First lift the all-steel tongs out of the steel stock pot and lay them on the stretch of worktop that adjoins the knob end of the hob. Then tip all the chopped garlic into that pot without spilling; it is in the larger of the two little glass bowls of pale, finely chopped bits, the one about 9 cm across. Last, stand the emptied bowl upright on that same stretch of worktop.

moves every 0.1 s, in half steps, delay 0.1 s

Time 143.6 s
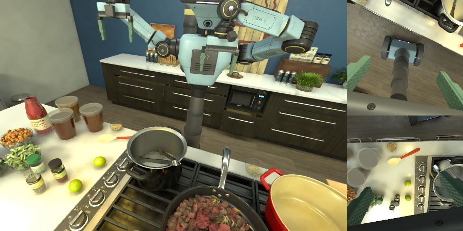C532 R443525439500600499599500486110e425492508 L548546418500600501401500515110e620510420

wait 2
R500504502502500498500
R501508504501500492500
R503514508502502488500
R503518510506502483500
R506522511507502479500
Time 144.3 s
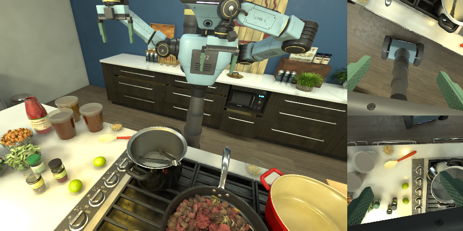C532 R444527440507600501599493485110e423495509 L548546418500600501401500515110e620510420

R508526513506504473500
R511530517507504469500
R513532520511504464500
R517532522512504458500e475550510
R521530521511504454500e474558514
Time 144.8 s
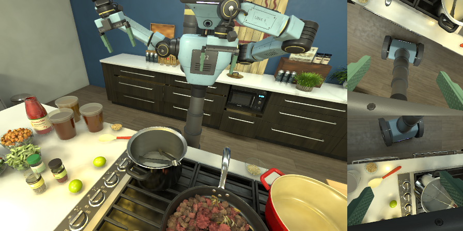C532 R447534444535593507592467480110e417505510 L548546418500600501401500515110e620510420

R524528523511502450500e474568512
R526526524514502445500
R526522524516502443500
R526518522517502439500
R523514519517504437500
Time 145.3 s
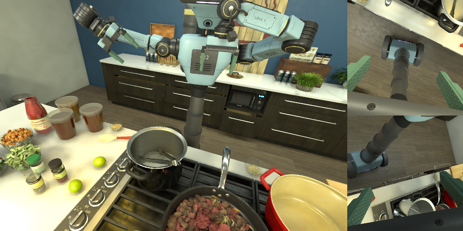C532 R454542451579559517561426471110e410529514 L548546418500600501401500515110e620510420

R515518508523510440500
R506532489534520456500e501594504 Le498500500
R503548467543528475500e503588495
R505556451547528491500e507576479
R510558444551526500500e508556471
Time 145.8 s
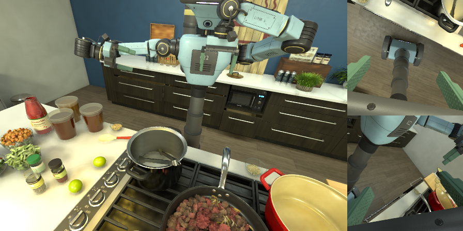C532 R456550448596524512526423442110e409549515 L548546418500600501401500515110e620511420

R519558438553524504500e510552462
R529560435554522506500e512546456
R538558432554518506500e514540447
R546556428554516508500e517536439
R556552429552514512500e518526433
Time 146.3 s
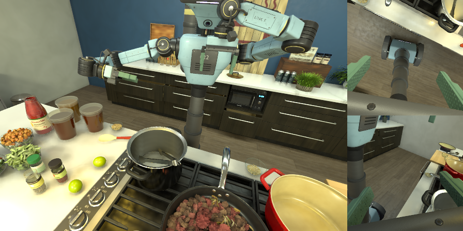C532 R463566430597523505514462409110e412563503 L548546418500600501401500515110e620510420

R564546430551514515500e520516430
R569542433549512519500e521504426
R571540435548512523500e523494426
R573536436545514528500e526486421
R570532441541514530500e529478423
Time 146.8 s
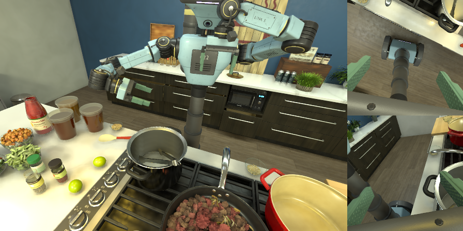C532 R481577412593536508505509401110e418567483 L548546418500600501401500515110e620510420

R566530443537516533500e529468427
R561526446532518538500e530460431
R553524449526520539500e531452435
R545520451522522539500e532450443
R533516452518524540500e532442447
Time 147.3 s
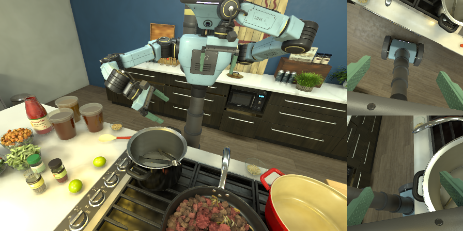C532 R498585397579561509482537409110e426558463 L548546418500600501401500515110e620510420

R523512454512526541500e533436451
R513508454508528539500e532436459
R505504455504528538500e531440465
R497498456501528534500e532440471
R489492455497528533500e529444477
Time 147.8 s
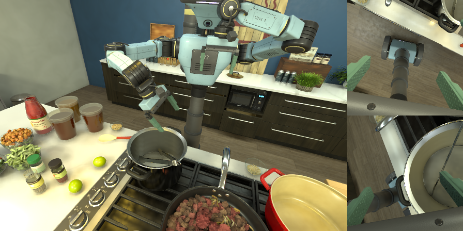C532 R502587384554584500448533421110e435542451 L548546418500600501401500515110e620510420

R484490458494528529500e528444482
R482486460492526528500e525448488
R478484465491524524500e525454488
R479480467491520522500e523456492
R479480471493518517500e521460495
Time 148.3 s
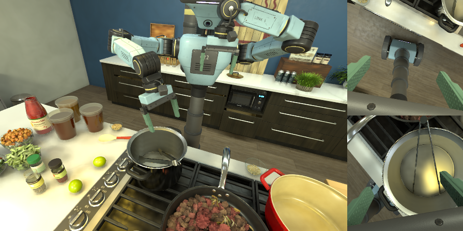C532 R498583374529594484424513436110e443528446 L548546418500600501401500515110e620510420

R482482474492516513500e516464500
R483484480492514511500
R486486486493510509500
R491490491497506507500
R495496495499504504500
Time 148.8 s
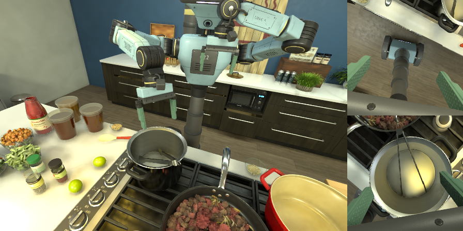C532 R493579368516596475416500446110e446519446 L548546418500600501401500515110e620510420

hold
R500500500
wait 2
L500502500
R500510500e502506500 L500510500e500510500
R500524500e502522500 L500524500e500524500
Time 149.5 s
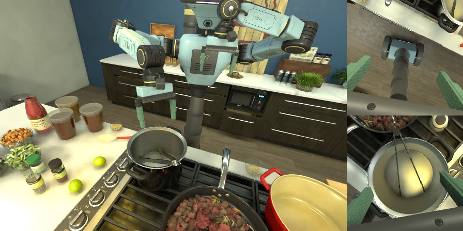C532 R493579368514596475415499447110e447519446 L548546418500600501401500515110e620510420

R502540500e500538500 L500538500e500538500
R502550500e500546500 L500550500e502546498
R500552500e498546500 L500552500e502548498
R500546500e498542500 L500546500e500544500
R500540500e500540500 L500538500e500540500
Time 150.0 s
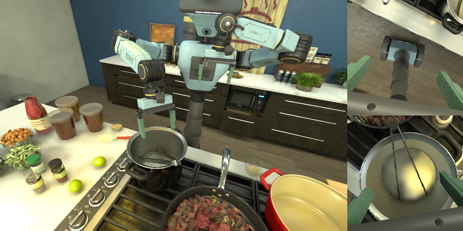C532 R493592368514596475415499447110e447530445 L548559418500600501401500514110e620523419

R500536500e500538500 L500536500e500538500
R500538500e500538500 L500538500e500538500
R500536500e500538500 L500538500e500538500
R500536500e500538500 L500536500e500538502
R500532500e500536502 L500532500e498536502
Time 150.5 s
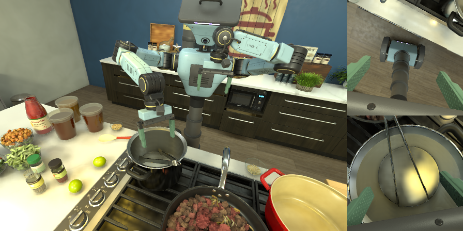C532 R493601368514596475415499447110e447539445 L548569418500600501401500515110e620531419

R500522500e500528502 L500522500e498528502
hold
hold
hold
hold
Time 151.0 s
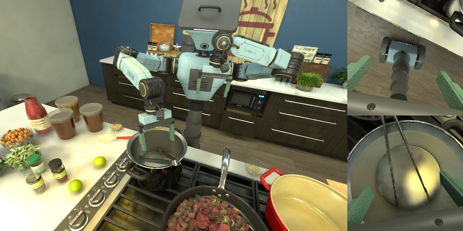C532 R493604368514596475415499447110e447544446 L548572418500600501401500515110e620536420

hold
R502510498500500500475
R503520495
R505538491
R506550487500502500500
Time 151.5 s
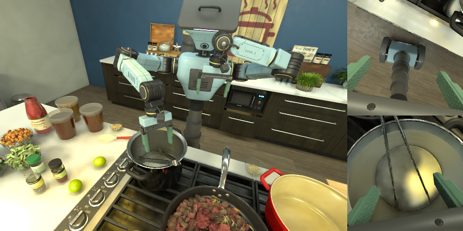C532 R494609367514596475415499447085e448547444 L548572418500600501401500515110e620537420

R508558487
R508556487
R507542491
R503526493
R502512498
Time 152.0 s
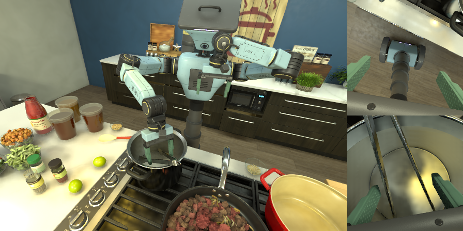C532 R495620364514596475415499447085e451553441 L548572418500600501401500515110e620537420

hold
hold
hold
R500500500500502500460
R500500500500502500460
R502500500500500500460
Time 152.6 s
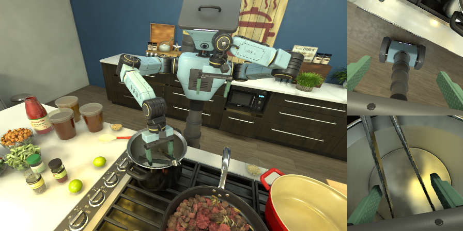C532 R495622364514596475414499448074e451553441 L548572418500600501401500515110e620537420

R502500500500500500460
R500500500500500500490
R500500500500500500490
R500500500500500500490
R500500500500500500469
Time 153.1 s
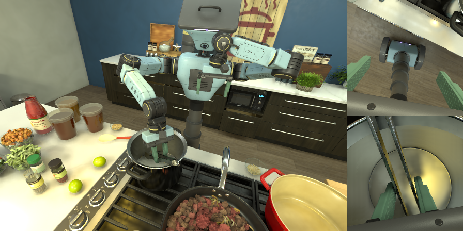C532 R495621364514596475415499448024e451553441 L548572418500600501401500515110e620537420

hold
hold
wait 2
R500488502498498500500
R503474504498494500500
R504450501498492502500
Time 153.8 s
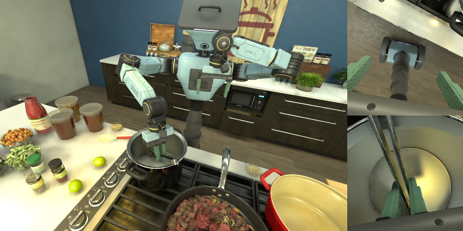C532 R495620364514596474415498447013e451553441 L548572418500600501401500515110e620537420

R506428497499490504500
R507408491501490508500
R508400487504490512500
R508396485504490512500
R504402485504490512500
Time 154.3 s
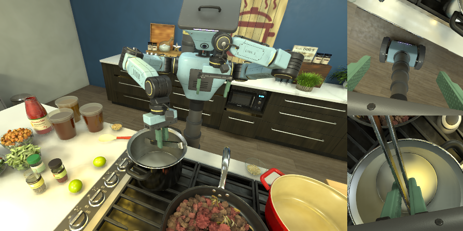C532 R497596362509597477421493439013e457542441 L548572418500600501401500515110e620537420

R491420495504490512500
R479444507504488512500
R465474520501486510500e482478517
R458496527499486508500e461484524
R461508526501488506500e459494524
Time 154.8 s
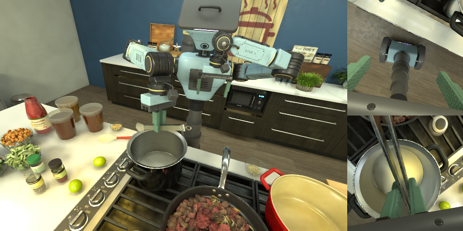C532 R492583364503598479429487431013e460537442 L548572418500600501401500515110e620537420

R474510518501492504500
R487506510
hold
hold
hold
R490500503502496502500
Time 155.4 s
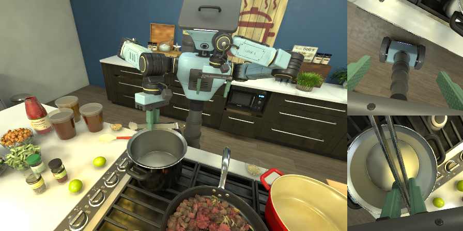C532 R487585367501598479433485427013e454536445 L548572418500600501401500515110e620537420

R477502510503492504500
R458506516505486505500
R441510525505482509500
R422518534508478511500
R409522538508476511500
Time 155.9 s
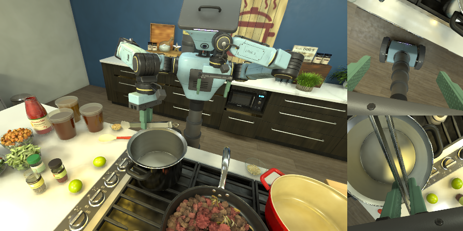C532 R479586371499598482441485421013e449537448 L548572418500600501401500515110e620537420

R401528541507476509500
R399534542507478507500e440518545
R401538541505480505500e444516547
R401538541505480505500
R401538541505482505500
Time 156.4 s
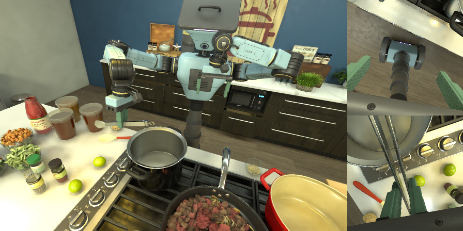C532 R453594381494599487460486409013e433541459 L548572418500600501401500515110e620537420

R401538541505482505500
R401540539505482505500
R405542539505482505500
R407548538505482505500
R410554536505482507500
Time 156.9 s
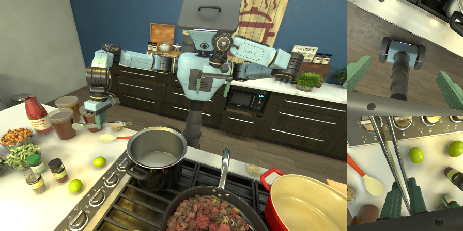C532 R426605392491599490478488403013e421549472 L548572418500600501401500515110e620537420

R418562531506482511500e484522525
R429566527506482513500e488520516
R439572521507482517500e493524505
R446578516507482519500e497524496
R455580511507484521500e499534494
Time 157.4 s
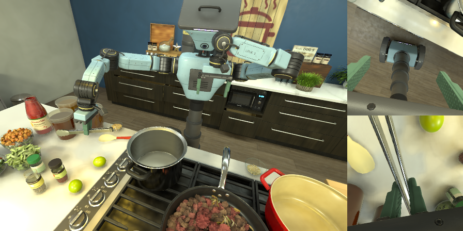C532 R406623400482598493495493400013e417555478 L548572418500600501401500515110e620537420

R461578510507484521500
R469568509505486517500
R477554506504490514500
R483538505504494512500
R490522501501496508500
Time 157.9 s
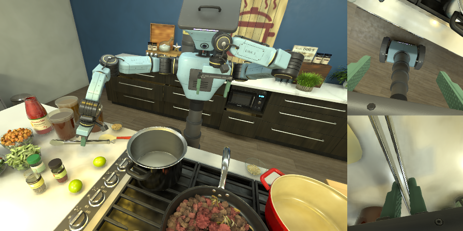C532 R395643403466594496510500400013e417564474 L548572418500600501401500515110e620537420

R496510501
hold
hold
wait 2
R500504500
R500508500
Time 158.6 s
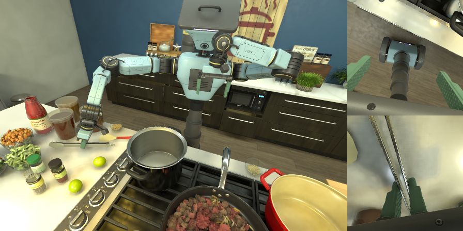C532 R394645403464593496511500401013e417565474 L548572418500600501401500515110e620537420

R500510500
R500510500
R500512500
R500512500
R500500500
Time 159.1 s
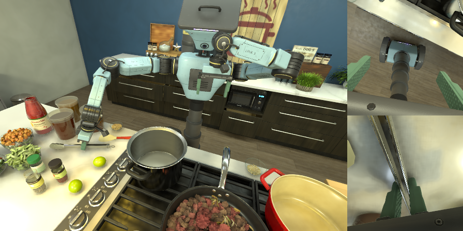C532 R394648403464593496511500401013e418566473 L548572418500600501401500515110e620537420

hold
hold
hold
hold
hold
R500500500500500500540
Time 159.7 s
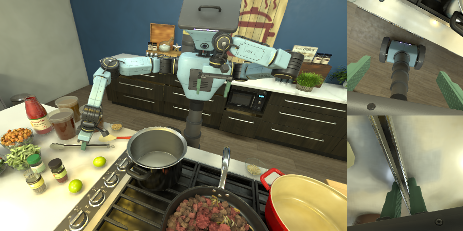C532 R394648403464593496511500401013e418566474 L548572418500600501401500515110e620537420

R500500500500498500540
R500500498500498500539
R500500498
hold
hold
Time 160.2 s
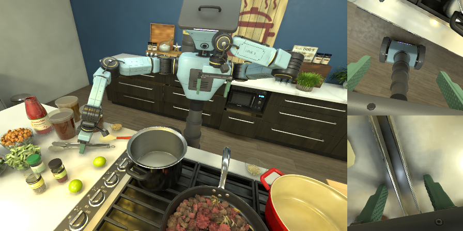C532 R394648403464593495512500401060e418566474 L548572418500600501401500515110e620537420

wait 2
R500490500 L507498505
R502478500 L516496512
R508466497500502498500 L532492523e535478517
R519458493499504496500 L546488534e548470525
R535446489499506492500 L559482546
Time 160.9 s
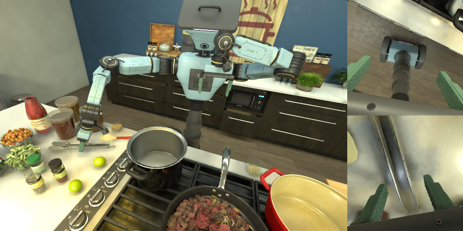C532 R395644403464593496512500401060e417564474 L551572421500600501401500515110e623535421

R551442488499508490500 L571480554
R567442490496510486500 L579478557
R582444492496510484500 L580478561
R589442499494508485500 L580478561
R594440504494506487500 L575480557
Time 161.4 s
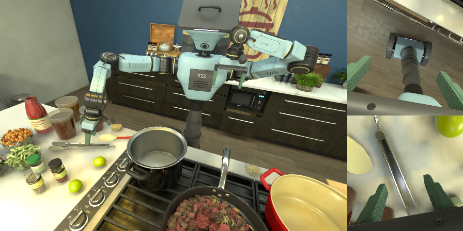C532 R410629400474596495504496400060e417559475 L570566435500600500401500515110e641532429

R594438506494506487500e500472510 L564482549
R592440506492506487500e503472504 L552486539
R592438504492506485500e504474501 L536490527502500500500
R592438506494506485500 L523494517
R594438506494506485500 L509496507
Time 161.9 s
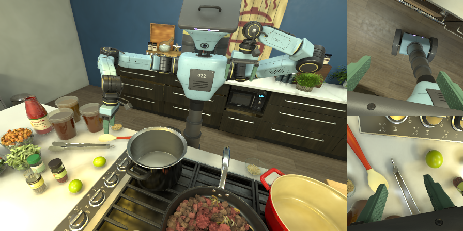C532 R435612401486598489497489401060e417552477 L586562446500600500401500515110e655533438

R596442504492504487500 L502498502
R597450501492504487500
R599460501494506485500e519474479
R603472497496506484500
R606482494494504485500
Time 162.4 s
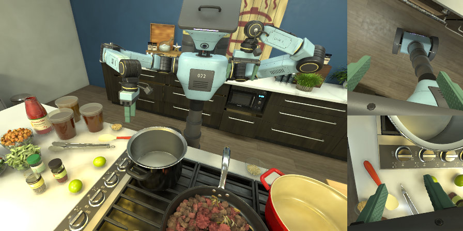C532 R464597402499598482490482402060e422544472 L587562447500600501401500515110e656533439

R612492491494504485500
R614496491494504485500
R614500491496504484500e541484453
R612500489496504484500e544484455
R614500489494504485500e549488452
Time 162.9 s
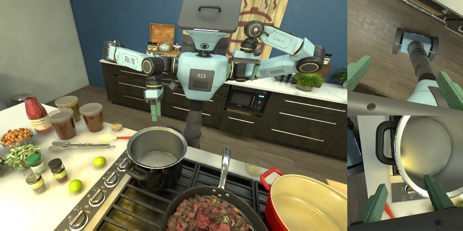C532 R491595400510597478484479403060e430542463 L587562447500600501401500515110e656533439

R612500489494504485500e552492454
R612500491494504485500
R614500491494504485500
R614504489494504485500
R610510489494504485500
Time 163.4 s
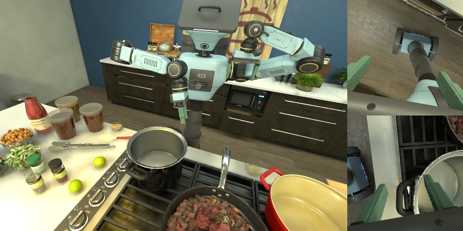C532 R521595397522593472477477405060e445539450 L587562447500600501401500515110e656533439

R610516489494504485500e567500462
R608520492494504485500
R606528492494504487500
R608532492494506487500
R606534490492506487500
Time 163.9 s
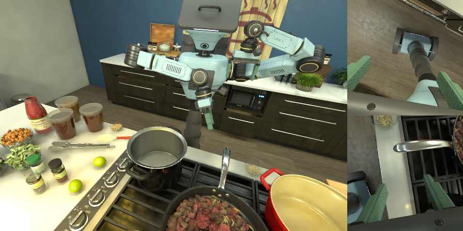C532 R551600395533588466471476408060e464541439 L587562447500600501401500515110e656533439

R606534492492504485500
R606534492494504485500
R604536490494504487500e587530485
R597542489494506487500
R594548490494506485500
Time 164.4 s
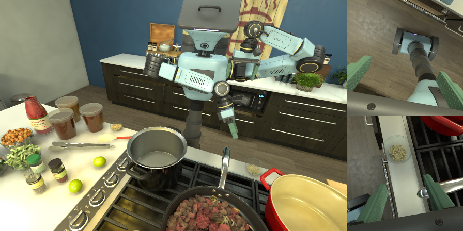C532 R580609392542582460463475410060e486549432 L587562447500600501401500515110e656533439

R585556489495506481500
R573562489495504481500
R557558491497504482500
R544552493498504486500
R527538494499502490500
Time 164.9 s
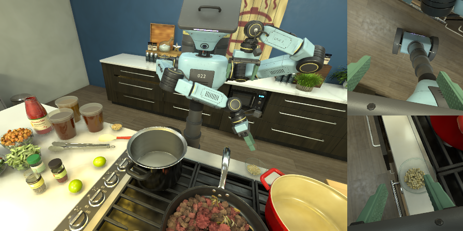C532 R602624390552573456455479413060e503564431 L587562447500600501401500515110e656533439

R516524496499500492500
R506512497
hold
hold
hold
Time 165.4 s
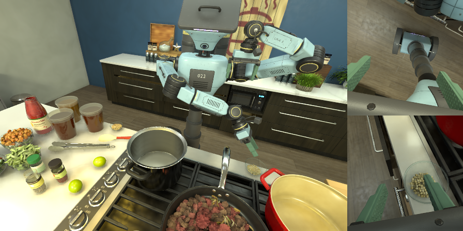C532 R606630389556569455453481414060e506571432 L587562447500600501401500515110e656533439

R503508495500500500472
R507516493
R515528490
R516536485
R516540485e532524509
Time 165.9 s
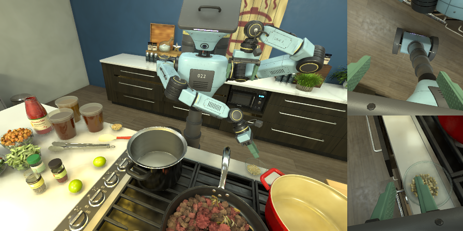C532 R608634388556569455453481414032e508573432 L587562447500600501401500515110e656533439

R514536488
R511526492
R506516497
R500506498
hold
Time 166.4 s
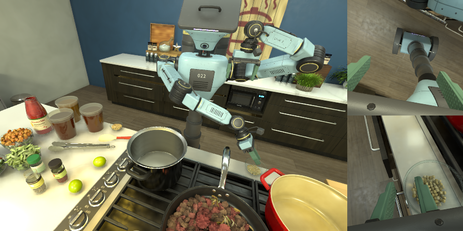C532 R611641385556569455454481414032e514578434 L587562447500600501401500515110e656533439

hold
hold
R500500500500502500468
hold
hold
hold
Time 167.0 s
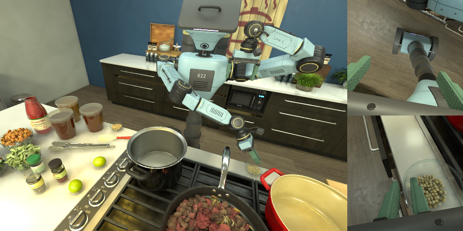C532 R611641385555569454453481414011e514579435 L587562447500600501401500515110e656533439

hold
hold
hold
hold
hold
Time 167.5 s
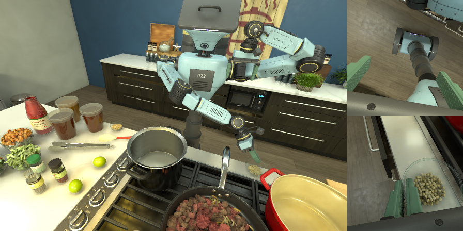C532 R611641385556569454453481414005e514579435 L587562447500600501401500515110e656533439

R500492498502498502500
R498480498
R491460497502500500500
R484442498502504498500
R471422496504506497500
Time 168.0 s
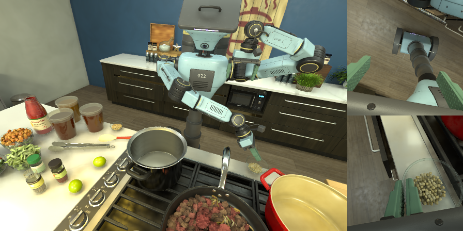C532 R609634385555570455452482414005e511573433 L587562447500600501401500515110e656533439

R463412494504508497500
R450406491506510497500e446432490
R443410495506512497500 Le501496504
R432416494508512497500
R424426495508512497500
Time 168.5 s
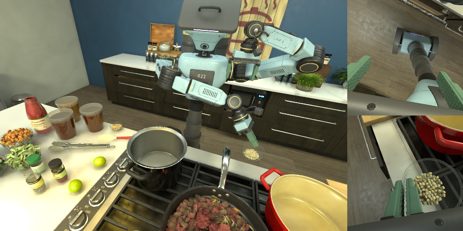C532 R597612384553571454445487418006e499560431 L587562447500600501401500515110e656533439

R412440495508514497500
R404448496508514497500
R398456497510512497500
R396458497510512497500
R392460496510514497500
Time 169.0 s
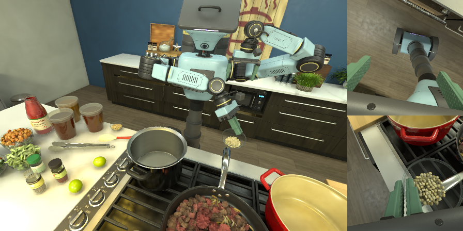C532 R572597383550573453435496424006e477550433 L587562447500600501401500515110e657532439

R394462498510514497500e414478531
R393464498510514499500
R393470500510514497500
R391476500511516494500
R391486502513516494500
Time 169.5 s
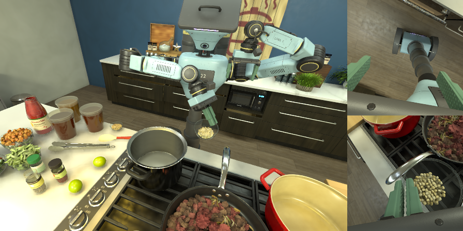C532 R544588383547575453426505433006e454546442 L587562447500600501401500515110e657532439

R393496502515516494500
R397504503517518493500e436510546
R412508505515516494500e448508542
R430508505511512494500
R450506504508510497500
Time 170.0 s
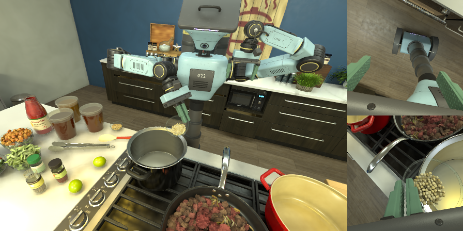C532 R517587384545578457418518446006e435548454 L587562447500600501401500515110e657532439

R468502501506506497500
R486500500
hold
hold
hold
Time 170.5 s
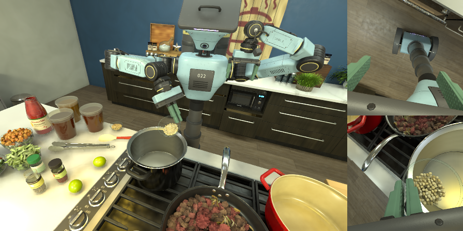C532 R511588385545579458416522450006e431550457 L587562447500600501401500515110e657532439

hold
R500500500
R500500500502502500500
R500498498505504495500
R499496494509506491500
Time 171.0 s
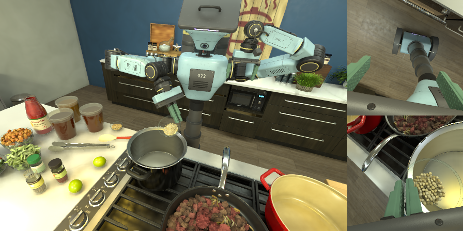C532 R511588385545579459416523451005e431550457 L587562447500600501401500515110e657532439

R497496490514508486500
R496496486521512479500
R495494481526516472500
R494492477529520467500
R490492477531520467500
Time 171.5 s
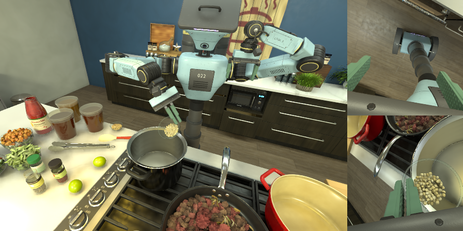C532 R510587381556576467418547467005e432554456 L587562447500600501401500515110e657532439

R488490475531520465500
R484490474529520463500
R482492474529518461500
R480492475527518462500
R478492477523518462500
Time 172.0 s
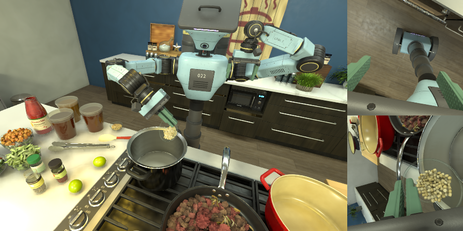C532 R506584374576561475437578498005e432561454 L587562447500600501401500515110e657532439

R477492479521518464500
R477494481519516465500
R477494481517516465500
R475494482517516467500
R476492485515514467500
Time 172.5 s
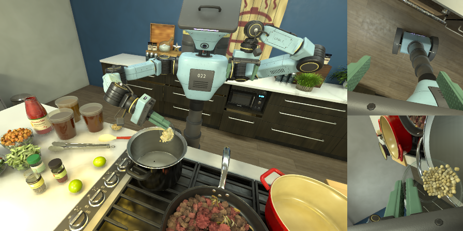C532 R499583368589536471470593523005e431571456 L587562447500600501401500515110e657532439

R476492487513514468500
R476492487511514468500
R476492489511512468500
R476490491509512468500
R477490493509512468500
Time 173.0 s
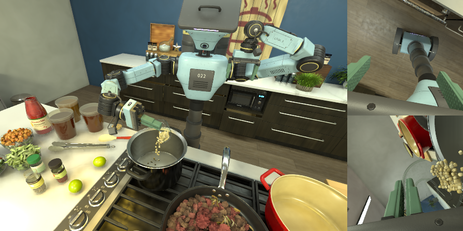C532 R493580365592512463502594535005e429580459 L587562447500600501401500515110e657532439

R477490495508512471500
R479492495508512472500
R483492496507510477500
R487494496505508481500
R490496498502504488500
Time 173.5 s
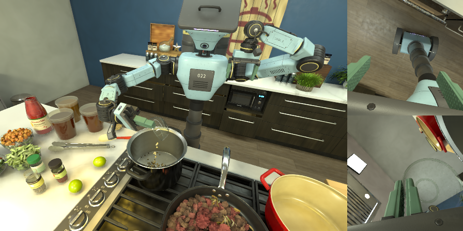C532 R487578364588493454528588539005e427586463 L587562447500600501401500515110e657532439

R494498499501502494500
hold
hold
hold
hold
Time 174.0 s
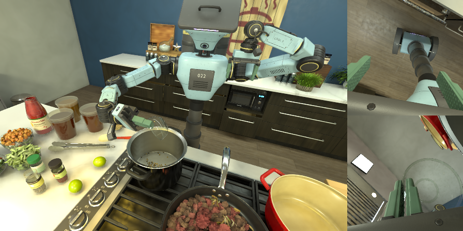C532 R487578364588491453530587540005e427587463 L587562447500600501401500515110e657532439

hold
hold
R490498501499500504500
R478498503499500508500
R462496506496502517500
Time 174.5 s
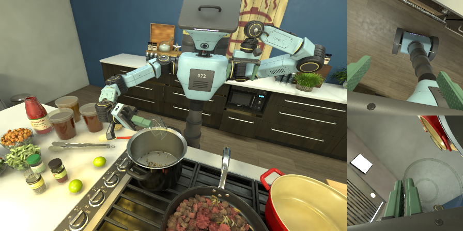C532 R484578364588493453528588539005e426585464 L587562447500600501401500515110e657532439

R447496508496502525500
R425494509493502535500e478450515
R410494510492502542500
R403500513491504546500
R403510513491504550500
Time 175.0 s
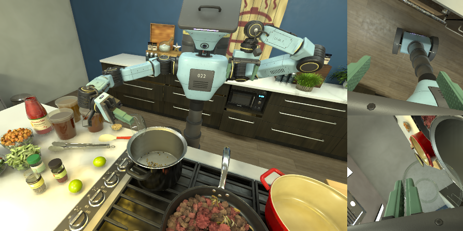C532 R467577366586516451502594534005e422576467 L587562447500600501401500515110e657532439

R405524512490504552500
R411538511490502552500
R417554513490502554500
R421562512488502556500
R423570514488502556500
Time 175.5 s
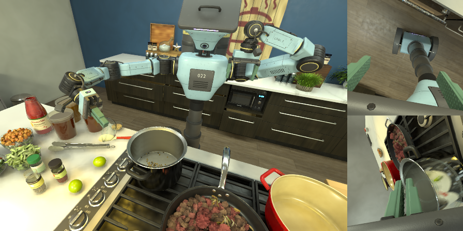C532 R443587370567550445457586525005e418569472 L587562447500600501401500515110e657532439

R423570514488502556500
R421570516490502556500
R420566518492502556500
R416560521493502558500
R416556523495504557500
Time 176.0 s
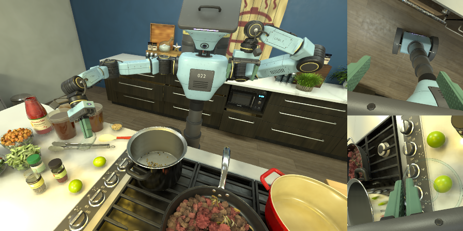C532 R421605374533572439418554520005e414569481 L587562447500600501401500515110e657532439

R420556520496504555500
R425558515498502551500e493498519
R436564506497498547500
R447566498495496545500
R462570492496496541500
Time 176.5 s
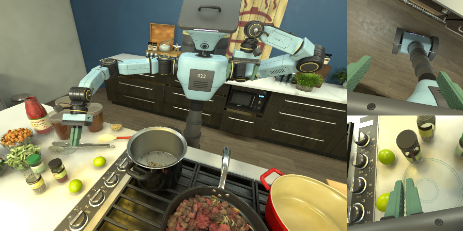C532 R400623378493576435402507519005e412571487 L587562447500600501401500515110e657532439

R474570486495494535500
R480564485496494529500
R484550486497496523500
R491534491498496514500
R495520495497498509500
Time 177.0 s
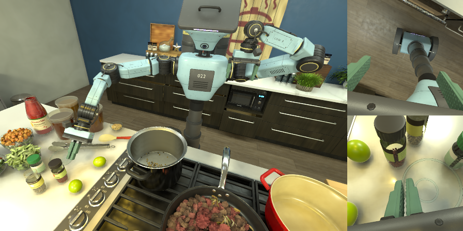C532 R395638374478571433402484515005e414575483 L587562447500600501401500515110e657532439

hold
R500502498500500502500
hold
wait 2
R500502500
R500508500
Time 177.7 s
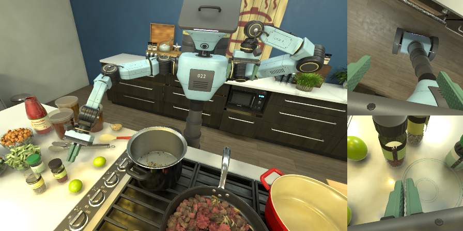C532 R395640374477570432403481514005e415577481 L587562447500600501401500515110e657532439

R500512500
R500512500
R500500502
R500498502
hold
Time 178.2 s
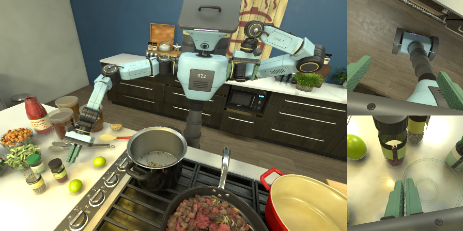C532 R395641374476569432403480514005e415577481 L587562447500600501401500515110e657532439

hold
hold
hold
R500500500498500500527
hold
R498500502500500502500
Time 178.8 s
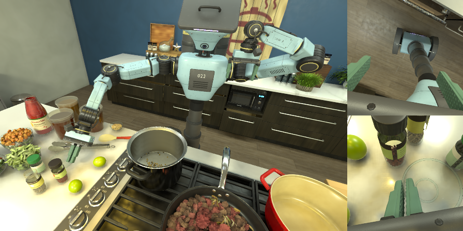C532 R395641374477569432403481514017e415577481 L587562447500600501401500515110e657532439

R500500500
R500498500
R503488504
R503472510
R505454517
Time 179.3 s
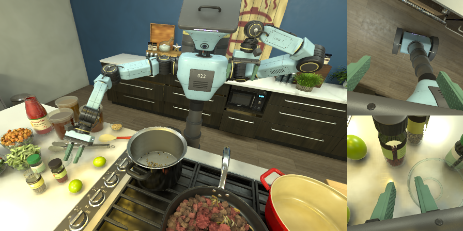C532 R395640374476569432403481514032e415577482 L587562447500600501401500515110e657532439

R508436527
R511422535
R514416540
R514424540
R511438533
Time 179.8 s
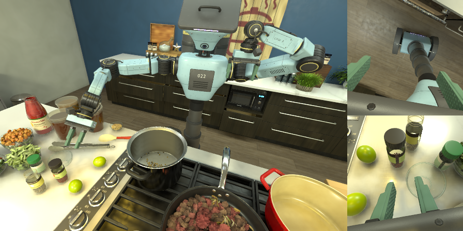C532 R398620383476569432403480514032e410570496 L587562447500600501401500515110e657532439

R508458523
R506476513
R503490506
hold
hold
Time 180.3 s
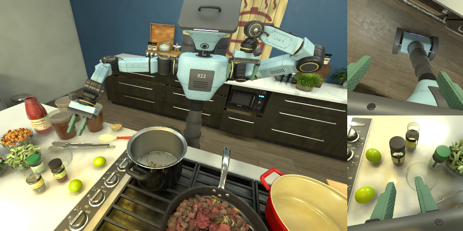C532 R399612388476569432403481514032e409569500 L587562447500600501401500515110e657532439

hold
hold
hold
hold
hold
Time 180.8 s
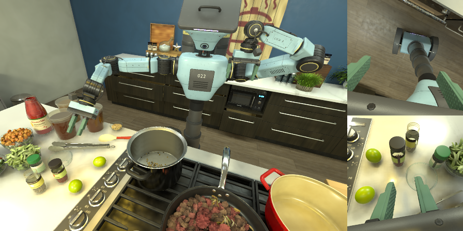C532 R399612388476569432403481514032e409569500 L587562447500600501401500515110e657532439

hold
hold
hold
hold
hold
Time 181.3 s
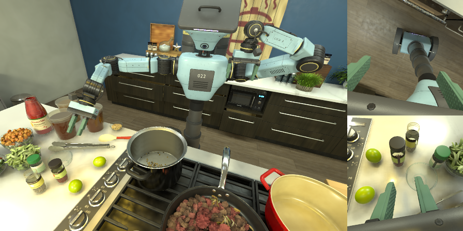C532 R399612388476569432403481514032e409569500 L587562447500600501401500515110e657532439

done
